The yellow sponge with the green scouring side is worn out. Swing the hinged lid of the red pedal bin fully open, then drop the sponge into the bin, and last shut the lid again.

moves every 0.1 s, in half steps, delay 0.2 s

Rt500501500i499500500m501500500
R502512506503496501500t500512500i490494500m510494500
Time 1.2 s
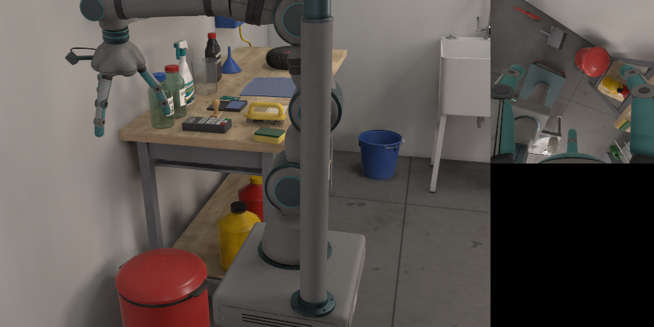C523 R424602577493599514534489593185t500394679i591553679m409553679e529542529

R505532515504490501500
R508558525507484502500t500510499i491495499m509495499
R509580535510478505500t500507499i491495499m509495499
R512592542513474506500t500506500i490494500m510494500
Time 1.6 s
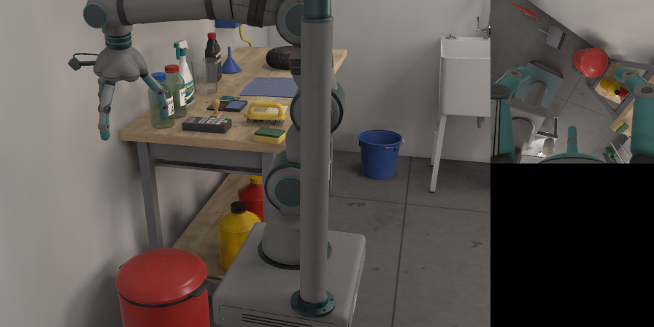C523 R425607579492598516529487595169t500406679i582547679m418547679e530542529

R515598544515472506500t500506500i490494500m510494500
R515598544516472505500t500506500i489494500m511494500
R516598543515472506500t500507500i490494500m510494500
R516600543515472506500t500508500i490494500m510494500
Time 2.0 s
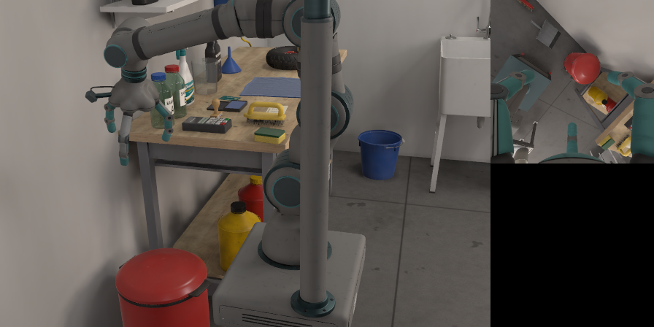C523 R427628588485596523510479597146t500414679i570541679m430541679e533543528

R516600543515470506500t500509500i489494500m510494500
R518600542517470507500t500509500i490494500m510494500
R518600542517472507500t500509500i491495500m509495500
R518600540515470506500t500509500i496497500m504498500
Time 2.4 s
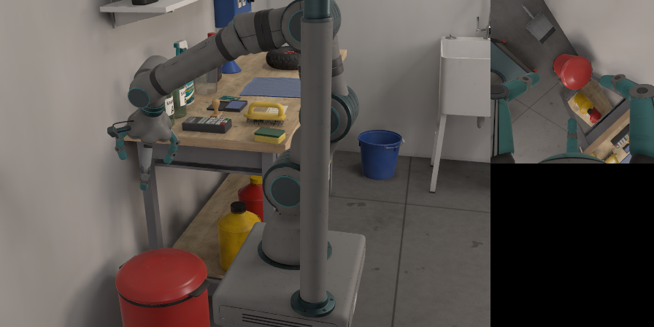C523 R430650598475593528490469594120t500424679i558533679m442533679e533545527

R520600542515470506500t500509500i497498500m504498500
R522600541515470508500t500511500i498499500m502499500
R520600542515470508500t500507499i489494498m511493498
R522602541517472507500t500504500i499500500m501499500
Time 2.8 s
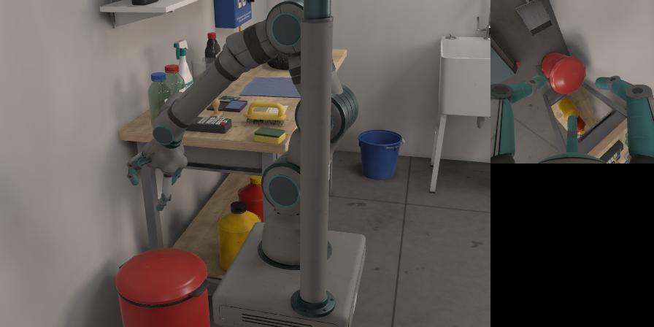C523 R434672608465588531471458586103t500435679i551529679m449530679e526546529

R524600540516472505500t500508499i491495498m509495498
R524598540515476506500t500501501i504503501m496503501e445544556
R525598542515482506500i504502501e445554563
R525600542515488506500m494503501
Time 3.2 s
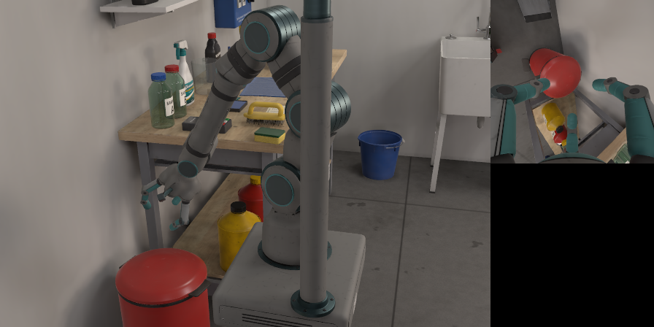C523 R438695616455583532455448573086t500445678i545526678m456526678e514551539

R526600540515490506500t500499500
R528600539515492506500
R527600537515492506500
R527602537515490506500
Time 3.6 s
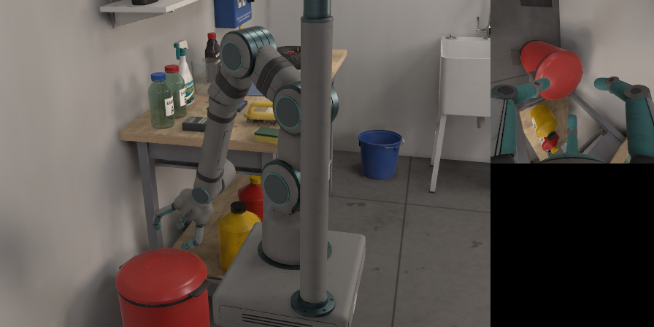C523 R444719626447577535450438561096t500442679i550529679m450529679e500568558

R527602537515490506500
R528600535514490504500
R528598535514492504500
R528596533514492504500
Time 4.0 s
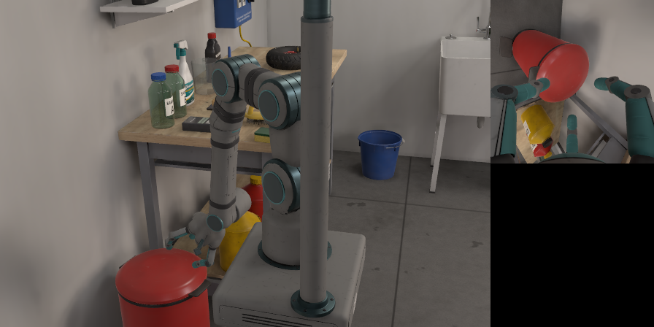C523 R448739633442572538449432552096t500442679i550529679m450529679e495583571

R529592530514492504500
R528588528512492504500
R528586527512492504500
R525578525511492503500
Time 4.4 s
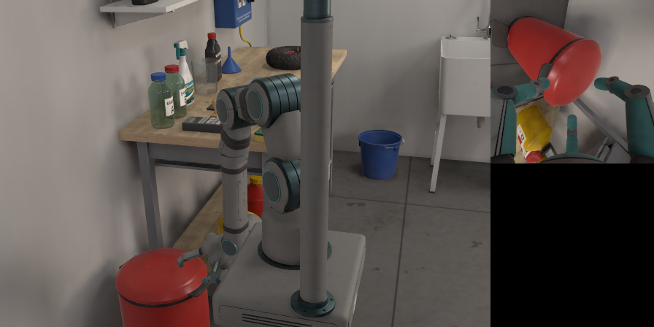C523 R454759640437567540447425541096t500442679i550529679m450529679e496605584

R519556519509496501500
R510532511505498503500
R506514504
R503506503
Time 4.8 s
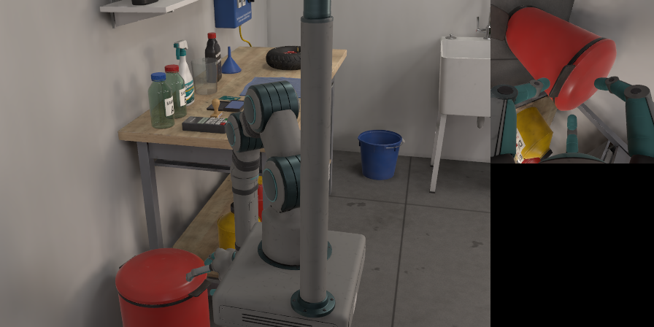C523 R459774645433562541448421533096t500442679i550529679m450529679e500624592

hold
hold
hold
R487514506
R475526513
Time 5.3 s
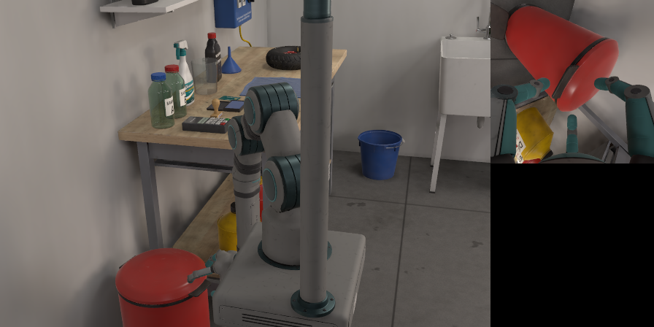C523 R459775645433561541448421533096t500442679i550529679m450529679e501626593

R471524514
R473514515
R476508516
R478502511
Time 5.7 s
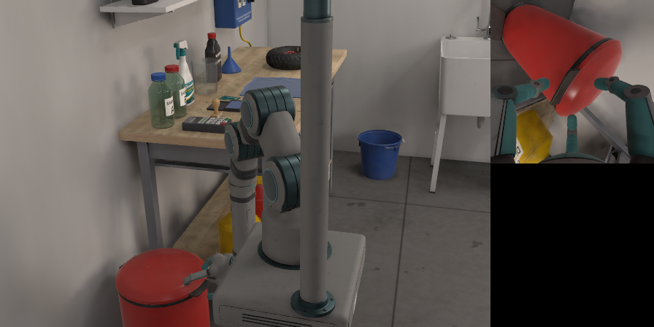C523 R455779647433561541448421533096t500442679i550529679m450529679e498631593

R484490509
R491476505
R495456504
R495436504i497498500m503498500
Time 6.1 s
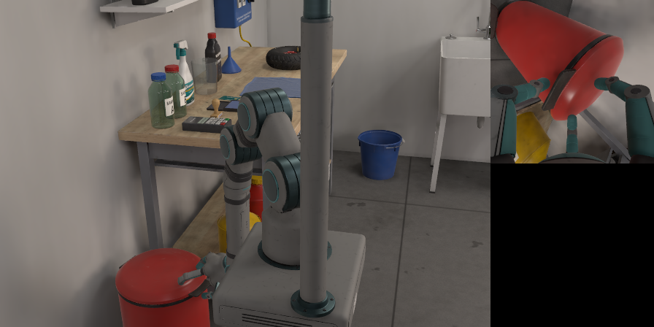C523 R450780650433561541448421533096t500442679i550529679m450529679e496632592

R488414508t500509498i491495498m508495498
R483398512t500518496i481489495m519490495
R476390516t500527494i473485491m527485491
R473390520t500524494i476486491m524486491
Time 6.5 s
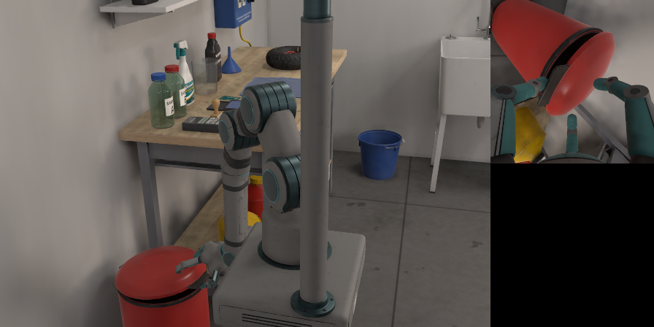C523 R449764651433562541448421533088t500442679i544526678m455526678e496614589

R465392522t500515496i487493495m513492495
R460396526t500502499i502501501m498501502
R453400530t500509499i499499502m501500503
R448406534503500501500t500510499i497498502m503499502
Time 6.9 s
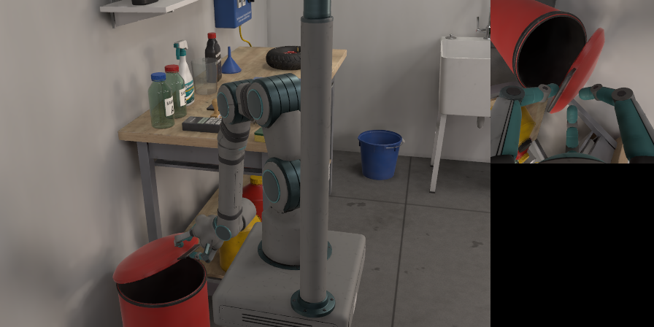C523 R442740655433562542448421533035t500463674i520511670m480511669e496596583

R441412539t500519494i486492494m514492494
R436416542t500515494i487493493m513492493
R430424544501500502500t500514495i489494495m511494495e493476485
R427432546t500506500i498499502m502499502
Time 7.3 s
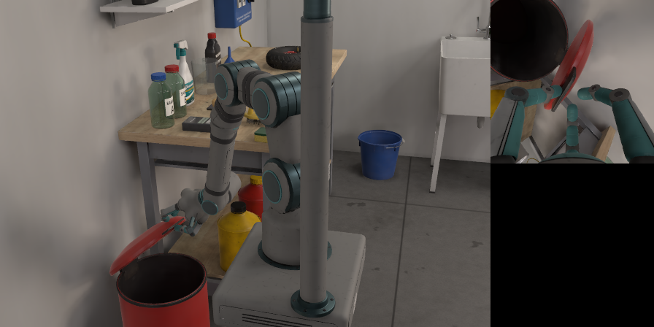C523 R432723662433561542448421532027t500470674i517510671m483510671e496587579

R421442547501498502500t500500503i505503506m495503506
R418446551t500486507i520511511m481511511
R418456552501500502500t500485507
R415462554t500486505
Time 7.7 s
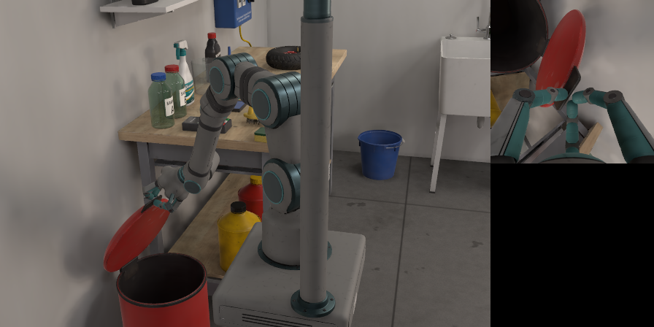C523 R416708672432560542449420532010t500479673i510506669m490506670e492584578

R415470554i505503502
R418478551t500498500m498501501
R429488545t500501499
R441494537t500502498
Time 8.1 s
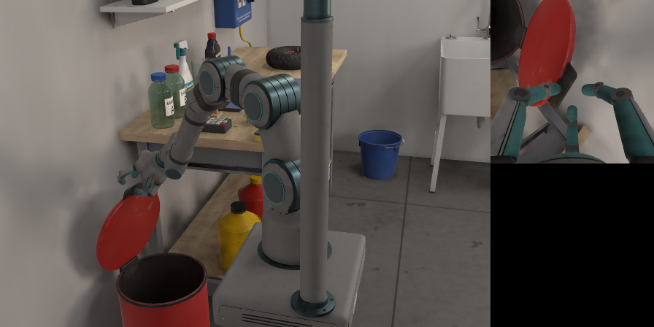C523 R394698685432559542450420531047t500464679i528516678m473516678e484588584

R453496528t500502498
R461498523t500502499
R472498518503500501500t500502500
R479498513t500502501
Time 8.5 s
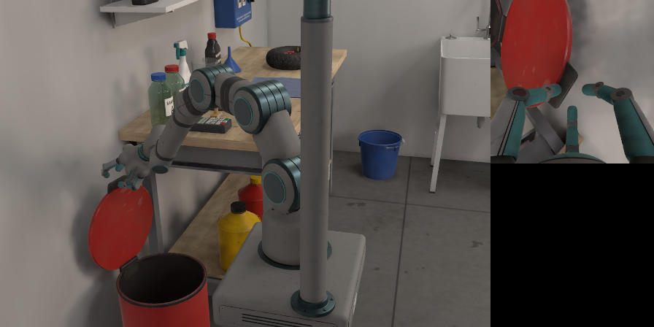C523 R382697693432560542449420532046t500466677i528516678m472516679e478594588

R488498508t500501502
Rt500500502
Rt500499501
hold
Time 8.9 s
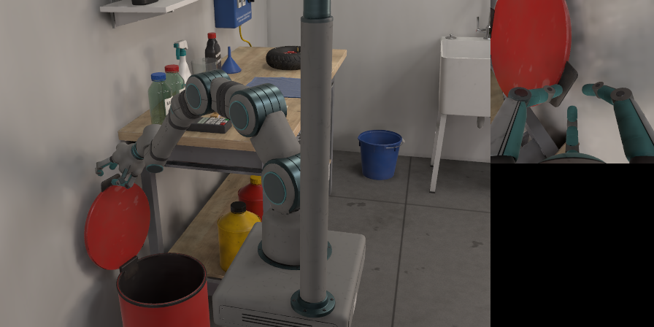C523 R378697695432559543450419531045t500468678i528516678m472516679e477596589

hold
R516486491
R534470480
R551452475
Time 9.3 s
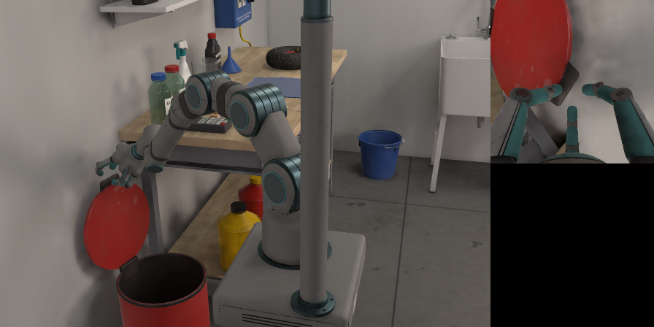C523 R378697695431559543450419531046t500467679i528516678m472516679e477596589

R566444470498500501500t500494500i505503501m495503500
R578438474494504502500t500482500i516509501m485509500
R587442484491508503500t500473500i524514500m476514500
R591446495487512504500
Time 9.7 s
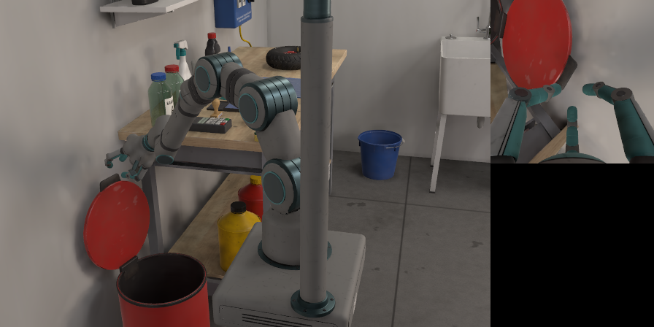C523 R391686689431558543451419532051t500464679i530517679m470518679e484584584

R592448505483514506500
R595450513483516506500
R596452515484516508500
R596452515484516508500
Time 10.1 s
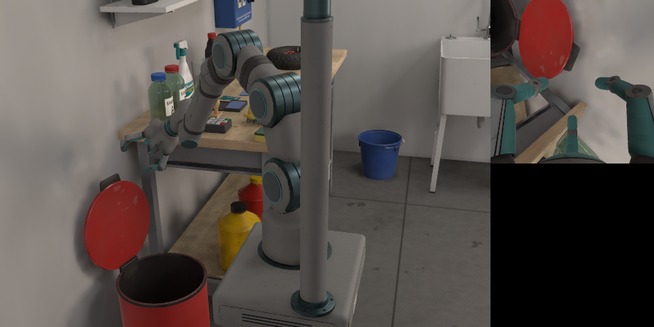C523 R414673689434560544459421546102t500439679i552530679m448530679e498567578

R598452516483516506500
R598452516483516506500
R598456516484516508500
R598458516484514508500
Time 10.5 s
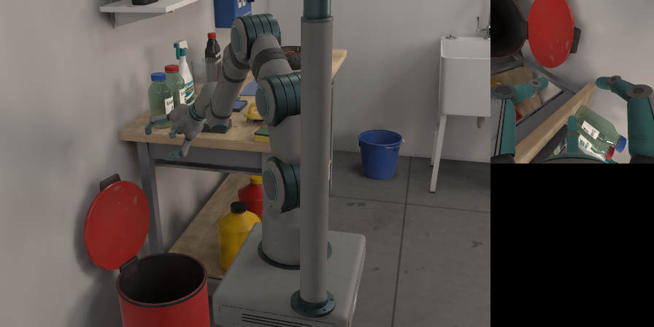C523 R433664692436562545469425559102t500439679i553530679m447531679e507561575

R600462515481514506500
R600466515483516506500
R602470516483516506500
R602472516484516508500
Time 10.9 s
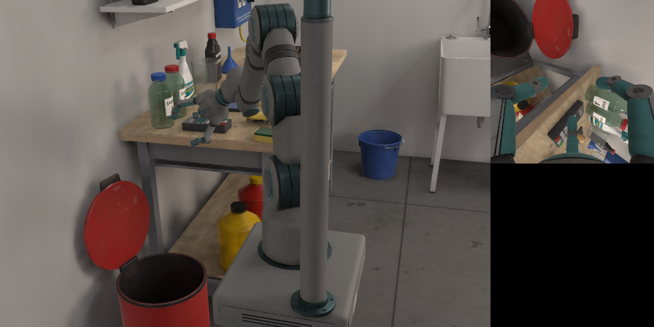C523 R455655695437564544481432571102t500439679i553530679m447531679e516555573

R604478516484516508500
R604482516483516506500
R605484518481516506500
R605488518482516508500
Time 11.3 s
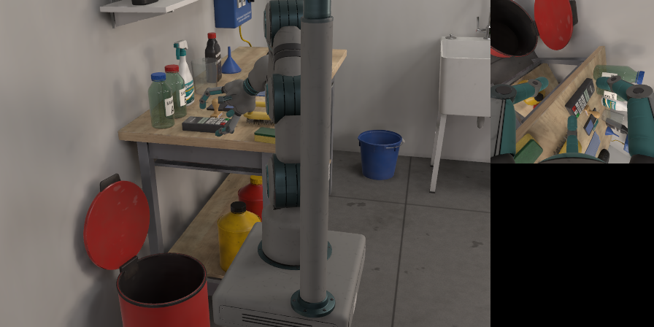C523 R478649699439566544494441580102t500439679i553530679m447531679e524552571

R604490516484516508500
R604494516483516506500
R602496516483516506500
R596500516485516507500
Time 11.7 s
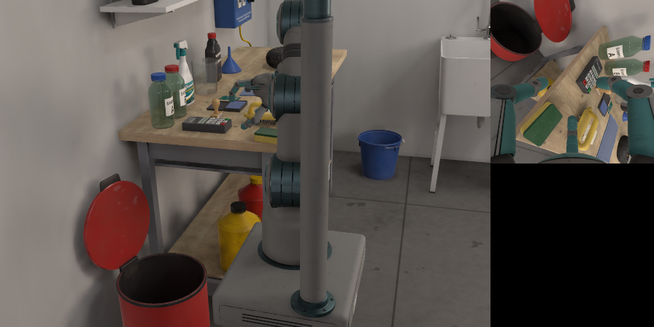C523 R501647702441568543508452587102t500439679i553530679m447531679e532553574

R587500515487514506500
R562504509491510503500
R535502505494506500500
R516498503
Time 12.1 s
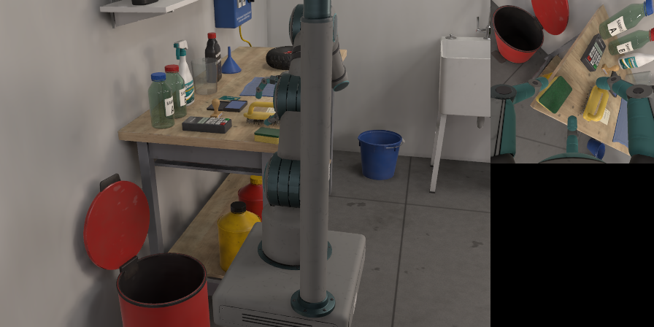C523 R523647705442570541520464591102t500439679i553530679m447531679e541557578

hold
R501500502
hold
R500500500
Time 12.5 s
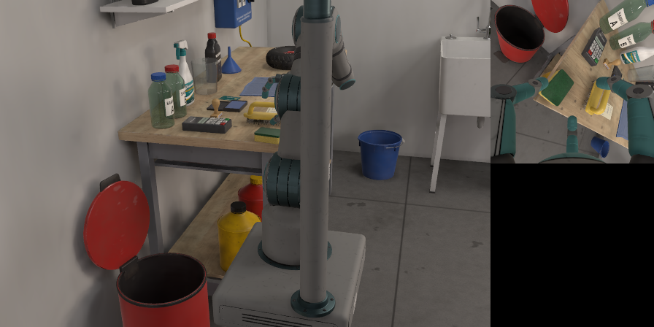C523 R525647706443571541521465591102t500439679i553530679m447531679e542557579

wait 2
R491512505
R481526513
R472538518
R469542521t500501500i499500500m501499500
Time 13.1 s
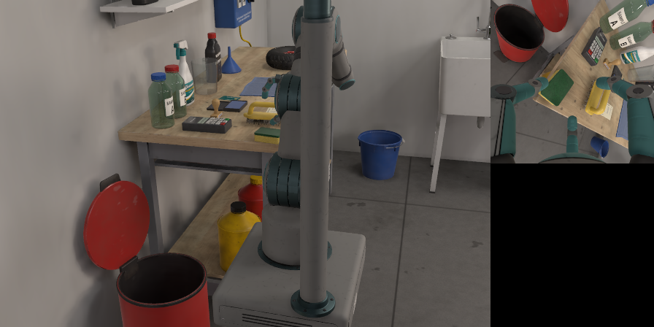C523 R524648706443571541521464591102t500439679i553530679m447531679e542558580

R472544516t500505499i495497499m505497499
R481538513t500501500i499500500m501499500
R486534509t500505499i494497499m506496499
R490532508t500499500i501501500m499501500
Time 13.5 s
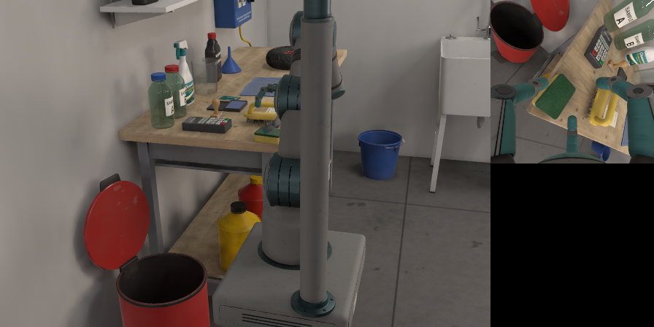C523 R518657710443571541521465591100t500440679i552530679m448530679e541562585

R491528505m499501500
R495522504t500503501i498499501m502499501
R498512501t500507499i492495499m509495499
R501506497t500504500i497498500m504498500
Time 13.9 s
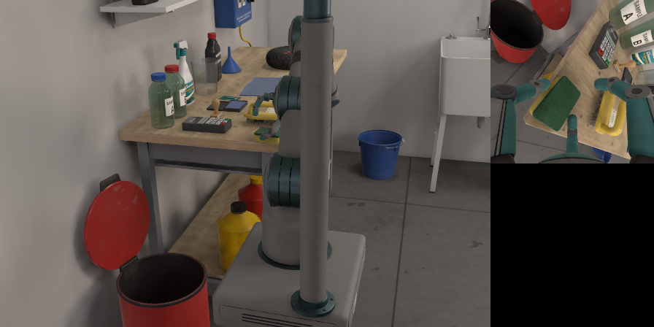C523 R515664712443571541521465591096t500442678i550529678m450529678e540565588

R503504497t500505500i496498500m504497500
R504504499t500510501i492495501m503498501
R504504499
R503504497t500508500i493496500m508495500
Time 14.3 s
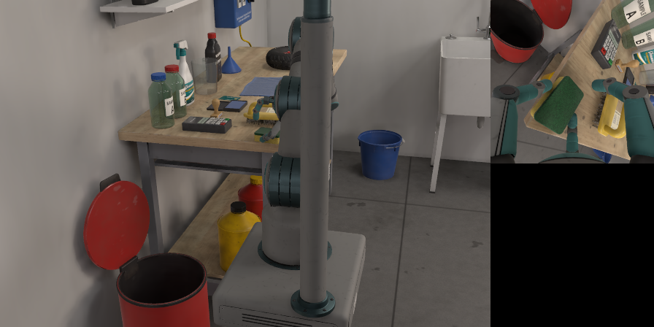C523 R516667712443571541521465591085t500447679i545526678m456526678e540565589

R503504497t500506500i496498500m510494500
R503504497t500506500i496498500m505497500
R504502499i496498500m505496499
R502498499t500507498i493496498m509494497
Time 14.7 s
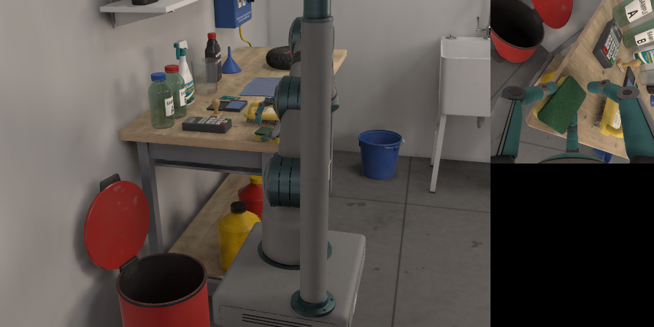C523 R516667712443571541521464591067t500457679i537521679m462523679e541565589

R500492500t500517493i482489492m521486491
R500482500t500523490i476486487m528482486
R497468499t500517494i485491493m520486491
R495454497t500508498i498499501m508491497
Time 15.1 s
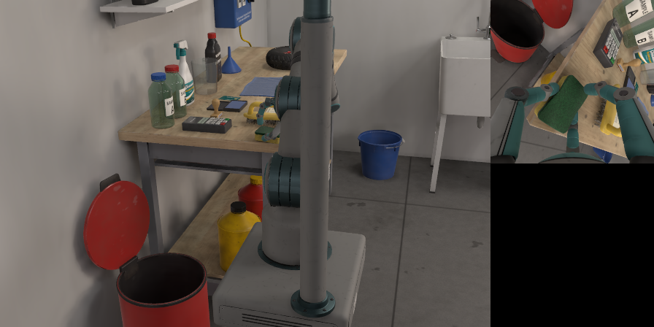C523 R517667711443571541521465591051t500463678i528516676m469520678e541565589

R488442496t500503500i505503505m501495500
R483438493t500503500i506504505m499496501
R478446491t500503500i506504504m499496501
R478462491t500503500i505503503m500496501
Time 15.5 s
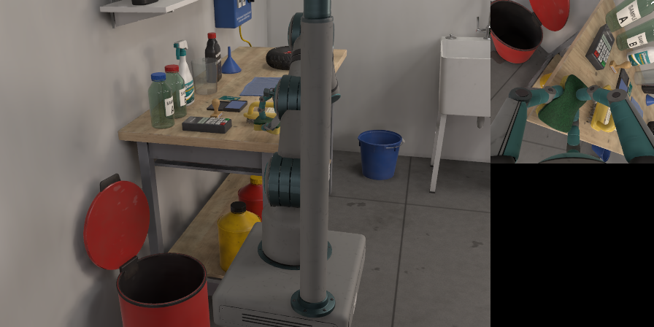C523 R515658711443571541521464591032t500470677i517510673m478517676e540562585

R485478494t500503500i504502502m500496500
Ri503502501
hold
R500500500501500502500t500504499i502501501m502495499
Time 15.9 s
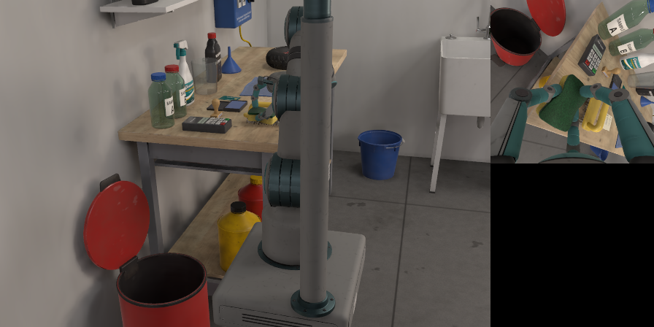C523 R511649709443571541521464591043t500467679i524514677m473519679e537558581

hold
hold
R479500494500498500500m503495498
R455502485501496497500
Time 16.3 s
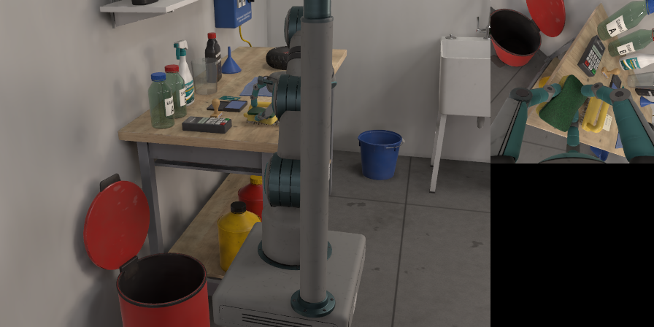C523 R511649709442571541522464591047t500466680i526515678m471520680e537558581

R430502475503494497500i501501500
R413502468504492499500
R404506465503490497500
R399510464503490497500
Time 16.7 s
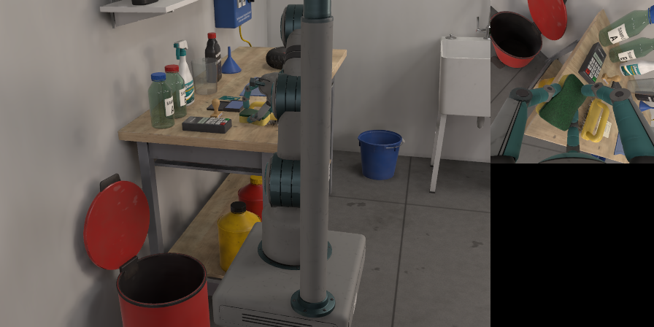C523 R499649705442571540518463591048t500466680i527516678m470520680e532555577

R399516464503490497500
R403524463504488499500
R406530464506488498500
R410540465505488496500
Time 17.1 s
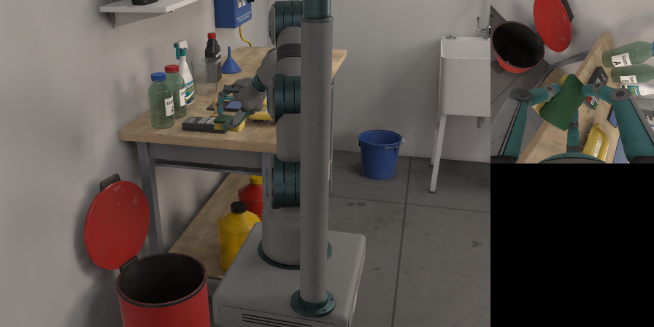C523 R477652697441571538510460591049t500466680i527516678m470520680e525553574

R415548465505488496500
R419558466506488498500
R424568468504488499500
R431574470503488497500
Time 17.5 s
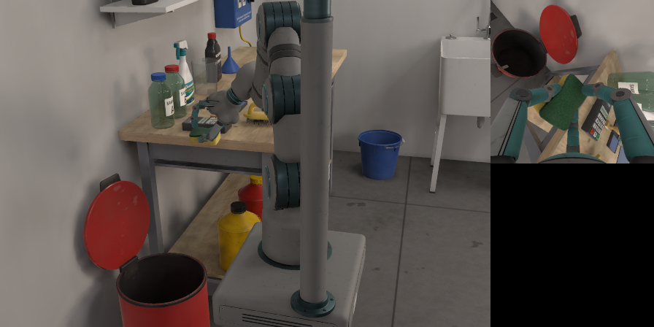C523 R460660690439571535501457590049t500466680i527516678m470520680e520554574

R441580473505488496500
R448588475506488498500
R454592475506488498500e466548526
R461596477505490496500
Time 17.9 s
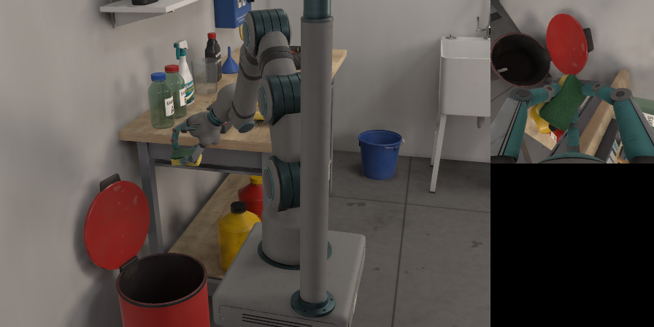C523 R444677683438572531492454589049t500466680i527516678m470520680e512559579

R468598481506492498500
R473600482504490499500
R473600484503490497500
R473602484505490496500
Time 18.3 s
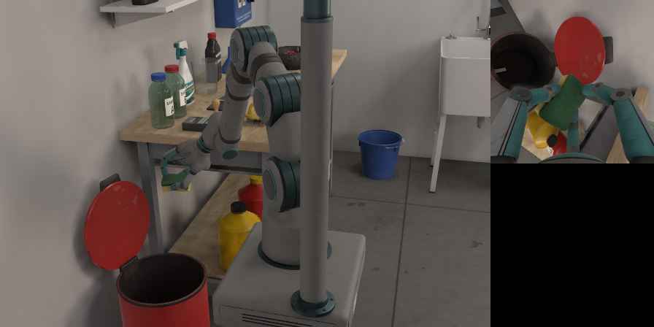C523 R435698678437572529483451586049t500466680i527516678m470520680e504571585

R475604483506490498500
R478602484506490498500
R478600484505490496500
R478602486505490496500
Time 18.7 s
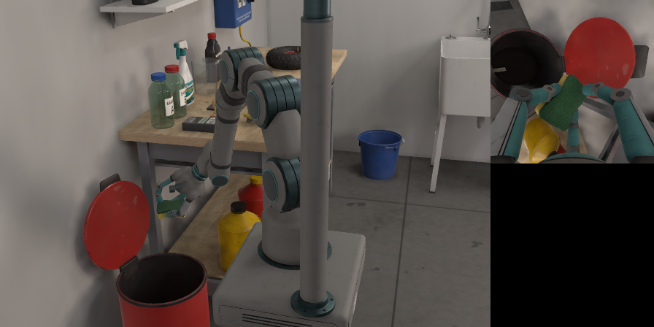C523 R429722674436573525475449582049t500466680i527516678m470520680e497585593

R479602488506490498500
R484604489506490498500
R484604491505492496500
R487602492503494497500
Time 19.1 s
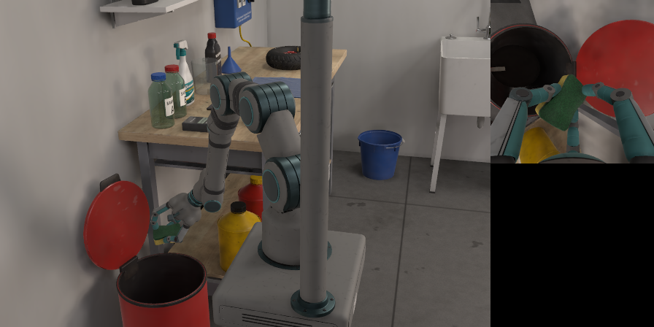C523 R424745671436573522467447578049t500466680i527516678m470520680e490603598

R490596495504494499500
R495586497504494499500
R498562501502496499500
R501538502502498499500t500504499m503495499
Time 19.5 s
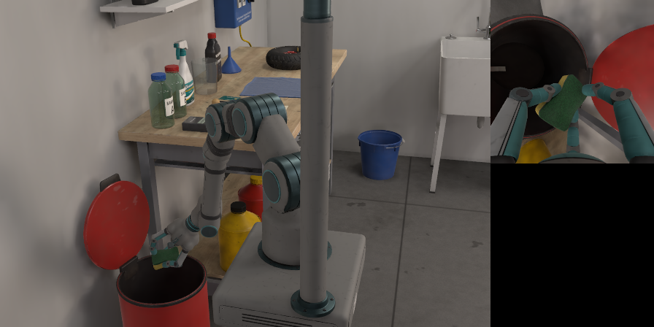C523 R421770669436574520460446574049t500466680i527516678m470520680e486627602

R499516503t500499499i504502501m499498499
Rt500490499i511506501m492502499
Rt500485499i515509501m488504499
Rt500487499i513507500m489504499
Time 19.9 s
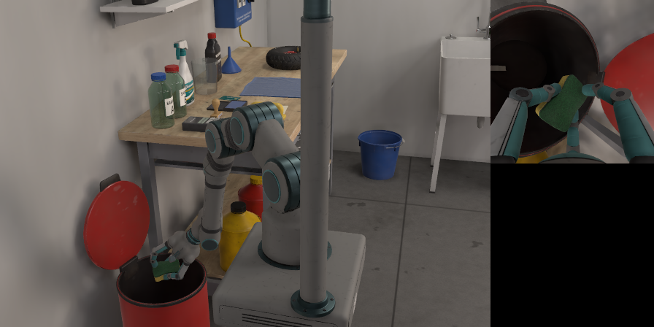C523 R421778669436574519459446573051t500465680i528516678m469521680e486632602

Rt500491499m491503499
Rt500497499m497501499
Rt500501500
Rm501500500
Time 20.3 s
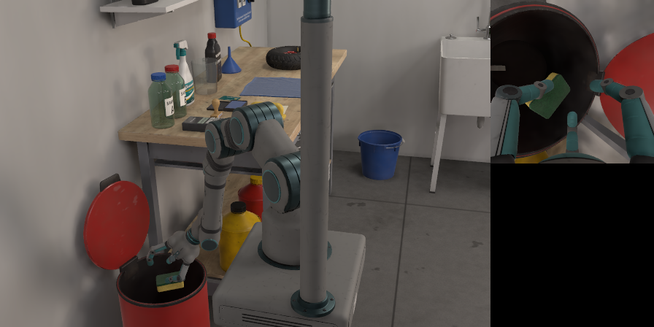C523 R421777669436574520459445573081t500449679i543525679m456525679e486632602

hold
hold
hold
hold
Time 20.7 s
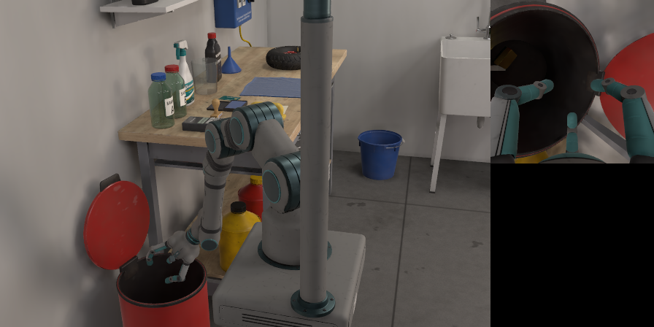C523 R421777669436574520459445573082t500449679i544525679m456525679e486632602

R497478503502498499500t500505500i495497500m507496500
R493454504503496497500m509495500e501462491
R486428509507496496500t500505500i495497500m504498500
R484412508508494493500t500505500i495497500m504498500
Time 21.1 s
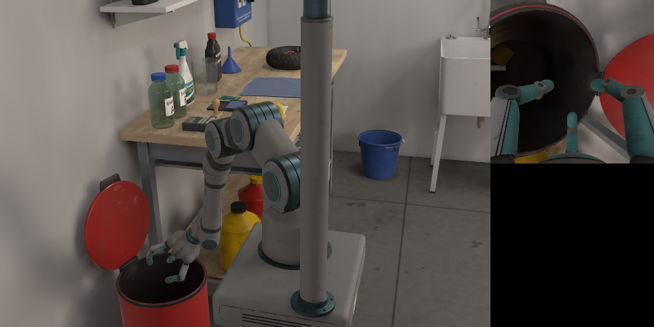C523 R421776669436574520458445572080t500451679i543525679m457525679e486631602

R480400511508494493500t500502500i499500500m500500501
R480396511508494493500t500506498i491495497m509495497
R480396511508492493500t500501500i498499500m501499500
R478396511508492493500t500507498i491495497m508495497
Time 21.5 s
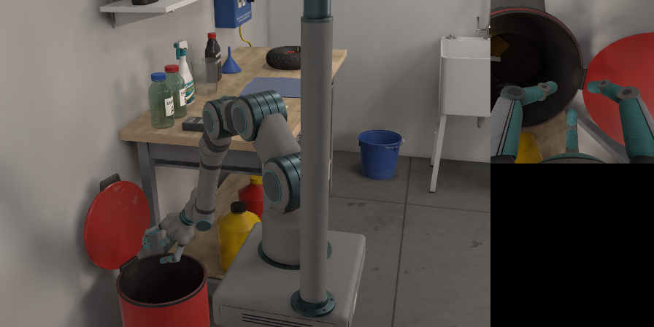C523 R417757671439576522453442567066t500457679i537521679m463521679e485615599

R477398514508494493500t500498501i502501501m498501501
R472398516508492493500t500500501
R466402520509492491500t500498501
R462406525509492491500
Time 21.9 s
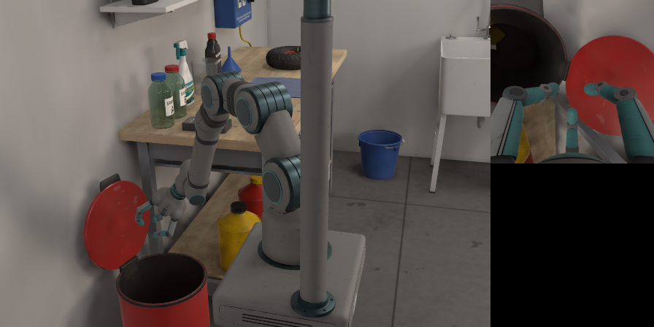C523 R413734674441577525447440561054t500462678i531518677m469518677e486597594

R453410528508492493500
R448416532508492493500
R441424537510492492500
R435432539509494495500
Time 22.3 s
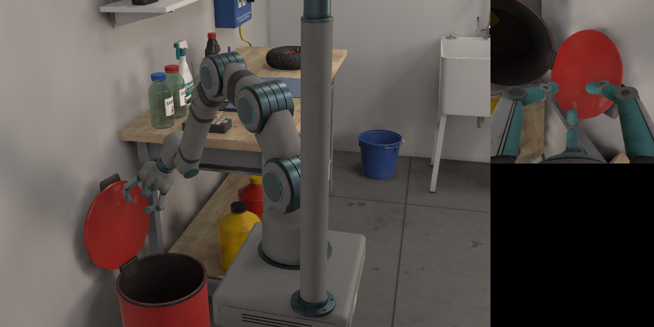C523 R404713679445579527440440553060t500460679i535520679m466520678e486585592

R434444537507494496500
R439452537507494496500
R455468530505494496500
R472480518503496497500
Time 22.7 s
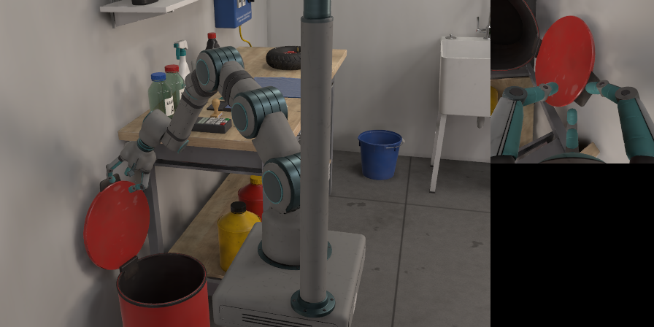C523 R390698688448580531435440546061t500460679i535520679m466520678e484583594

R486490509
R493496504
R498500501
R498498501
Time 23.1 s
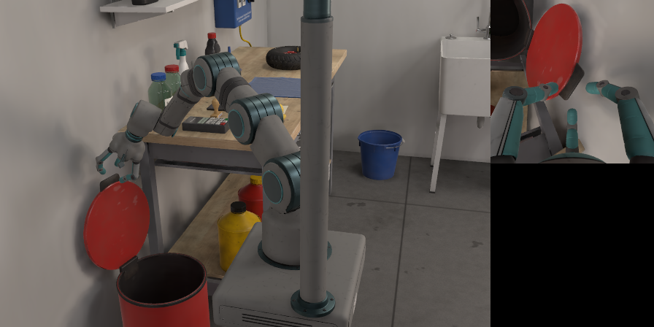C523 R383693692449580532432440542061t500460679i535520679m466520678e482587597

hold
hold
R488512508
R477524514
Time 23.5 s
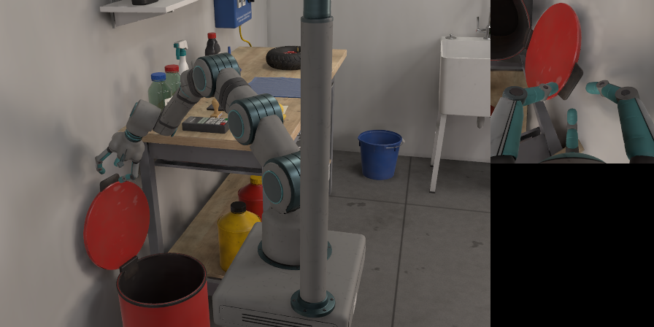C523 R383693692449580532432440542061t500460679i535520679m466520678e482588597

R477534512
R481534513
R490536508
R497532503t500505500i496498500m503498500
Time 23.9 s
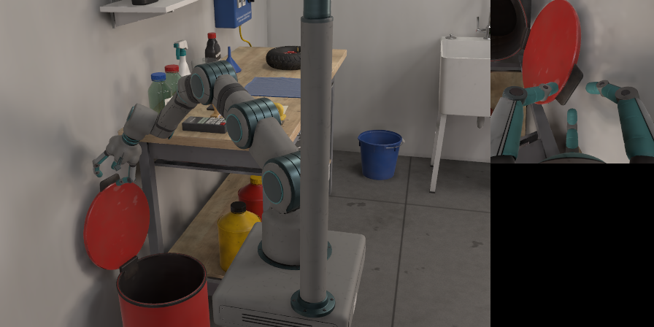C523 R378699695449580531432440542061t500460679i535520679m466520678e478596600

R504520499
R512512492501500502500i496498500m504498500
R519500487t500505500i496498500m504498500
R526498483503500501500i496497500m499500500
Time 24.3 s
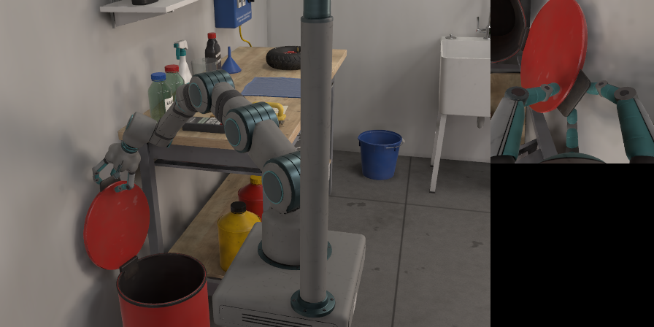C523 R378704695449580531432440542055t500463679i532519679m467519678e478599601

R537494477503500503500t500506498i492495497m508495497
R547498470t500514494i482489491m518489491
R554500467503500503500t500517492i478487488m524486488
R559504463503500503500t500512495i485491492m516491492
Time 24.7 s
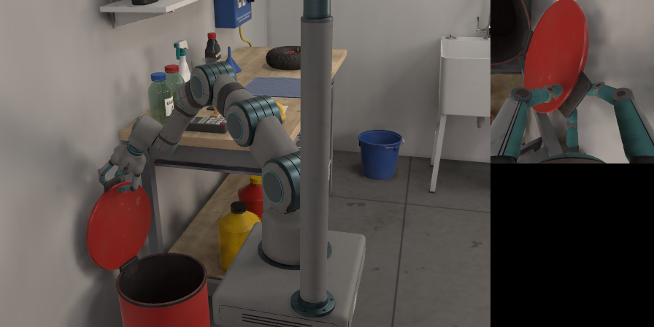C523 R385704691447578532433438541042t500470678i526515677m472516677e481589596

R561508463503502503500t500490505i513507507m488506507e524478458
R561512461503502503500t500486507i519509509m481508509
R564520458503500503500t500483507i521510509m479509509
R571528455503500503500t500494502i508503502m485506505e523492463
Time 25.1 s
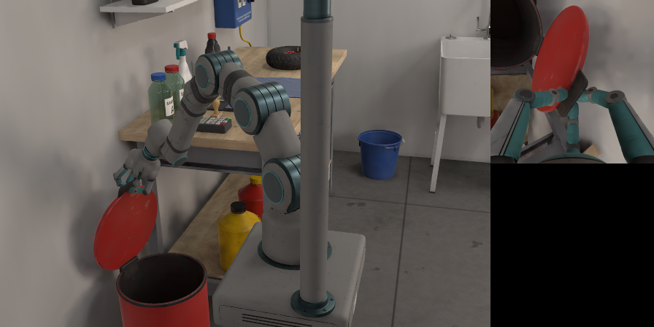C523 R396705684445577534435436540017t500479674i514510673m486510672e484584590

R578536451504500505500t500500499i500499499
R582544448504500505500t500499498i500500498m493503500
R582548449504502505500t500498499m502500498
R579554453504502505500t500494500i505503499m502500497
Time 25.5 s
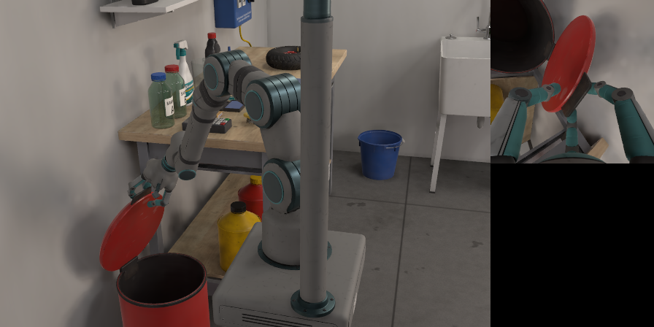C523 R414712673442573536438432538056t500465680i531518680m463520682e492583579

R575560454504500505500
R568568456504500505500t500493500i507504500m497502499
R561578463504500505500m497502499
R554586467504500505500t500492500i507504501m494504500
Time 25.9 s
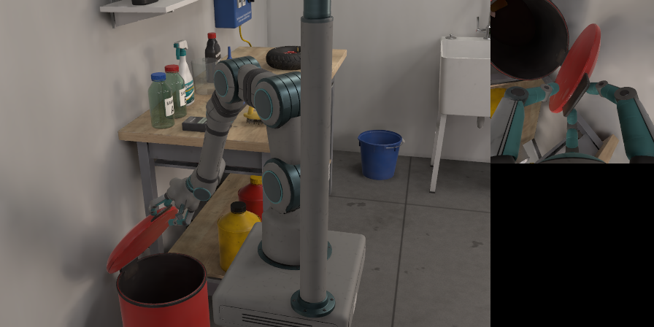C523 R430722663439570538441428537061t500460679i534520679m464520679e496586576

R547590470504500505500i504502500
R540594474502500506500t500492500i507504500m493504500
R533598478502500506500t500495500
R528594482504502505500t500496499
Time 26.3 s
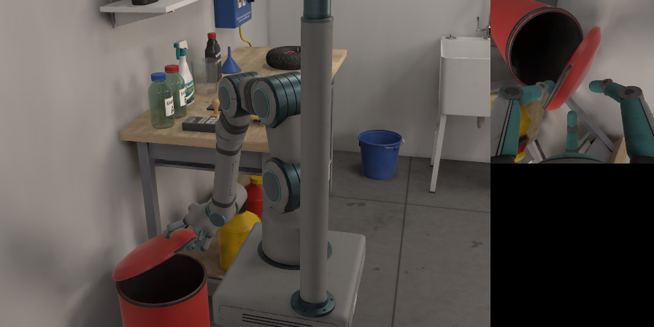C523 R443743655436566540444425534078t500450679i542524679m458524679e498602582

R521584487m499501500
R514572491503500501500
R511560494503500503500
R511548494t500502500
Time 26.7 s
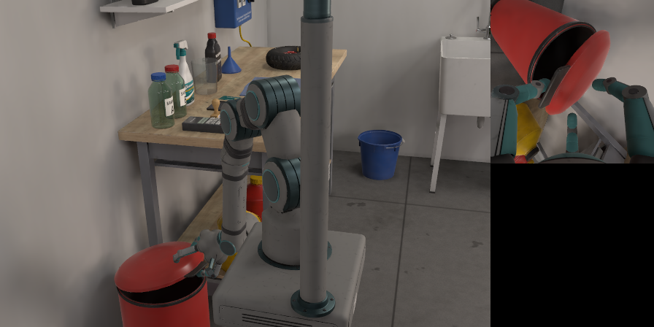C523 R448764652434563541447422533089t500444679i546527679m454526679e497619587

R507536496t500503500
R506526498t500504500
R504520499500500500500
R501516497t500504500
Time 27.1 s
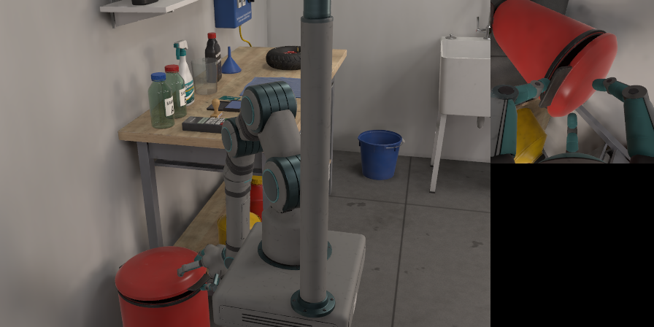C523 R450773651433561541448421532089t500444679i546527679m454526679e497627589

R502512499
R502510499500502500500
R500508500
R500508500500500500500
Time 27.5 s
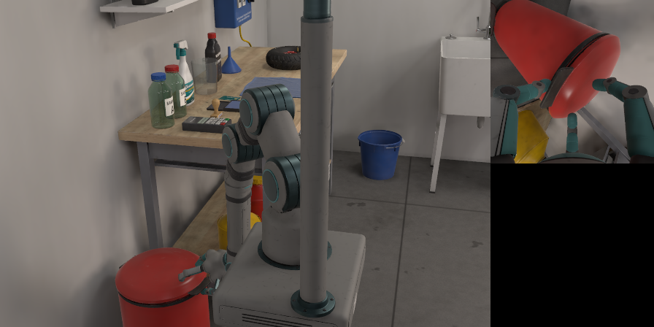C523 R451777650432561541448421532087t500447679i546527679m454526679e498631590

R500506500
R500506500t500503499
R500510500t500502499
R500510500t500500499
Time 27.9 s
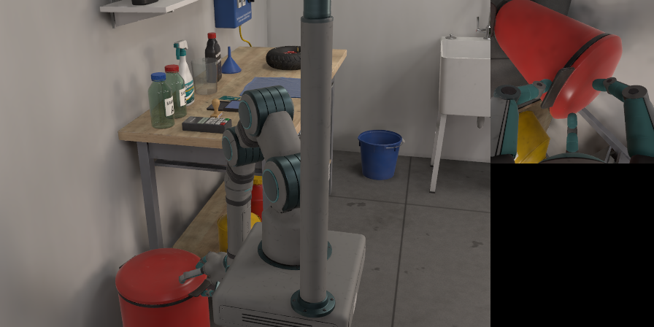C523 R451779650432561542449420532086t500448679i546527679m454526679e497633590

R499504498500500500500t500498500
R500500500
hold
hold
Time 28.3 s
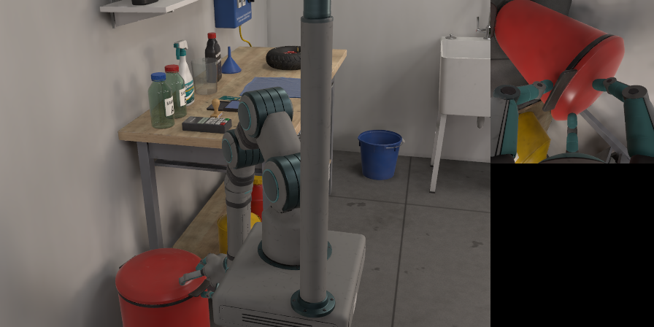C523 R451781650432561542449420532086t500448678i546527679m454526679e497634590

R516496491t500495501i504502500m496502500
R531488479t500493501i505503500m494503500
R533468478499500498500t500482500i515508500m485509500e520460491
R525444485496500495500t500475500i522513500m478513500
R513426494495500491500e503408497
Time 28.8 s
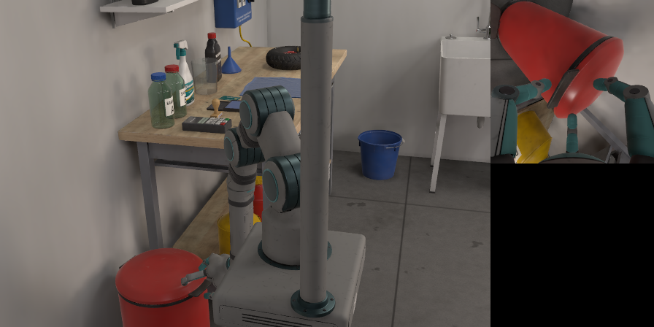C523 R455779647433561542448421532096t500442679i550529679m450529679e500630589

R503416497492500490500e491394505
R498414501492498488500e493396498
R498418501492498490500
R498434501495500491500
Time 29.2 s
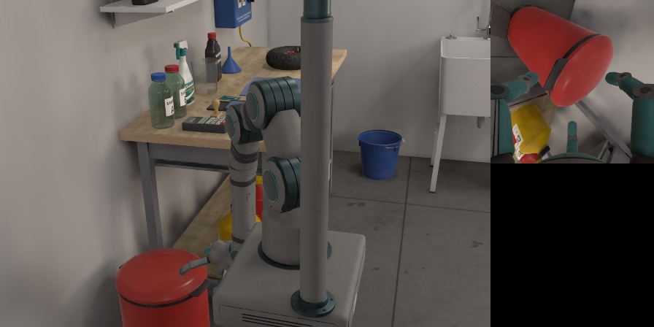C523 R458765646436566540444425535141t500419679i570540679m431540679e500614589

R498456501496500495500
R498478501
hold
hold
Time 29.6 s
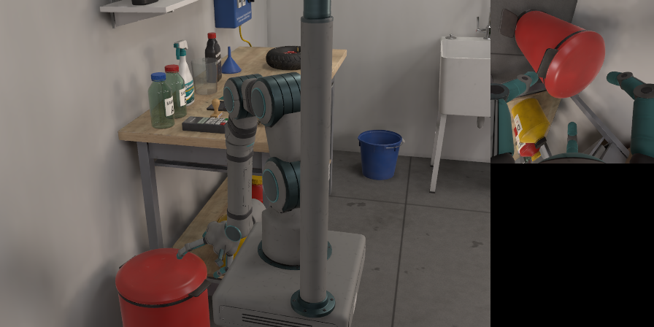C523 R458751646441572537439430538143t500419679i571541679m430541679e500598585

hold
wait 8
R500498500499500498500
hold
hold
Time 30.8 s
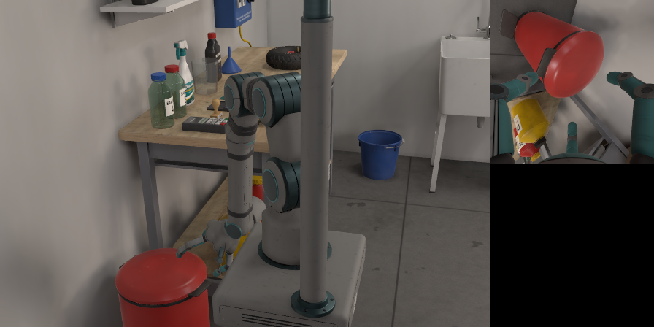C523 R458750646441572537439430538143t500419679i571541679m430541679e501597585

hold
hold
hold
hold
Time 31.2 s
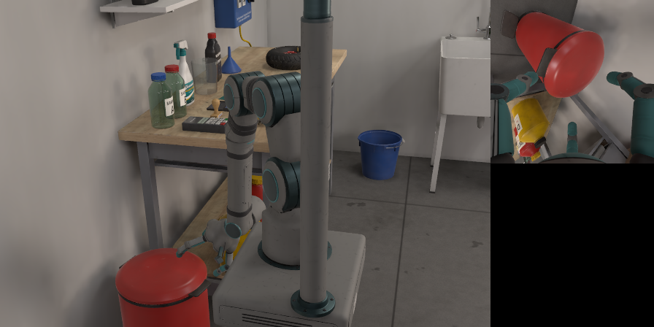C523 R458750646441572537439431538143t500419679i571541679m430541679e500597584

done
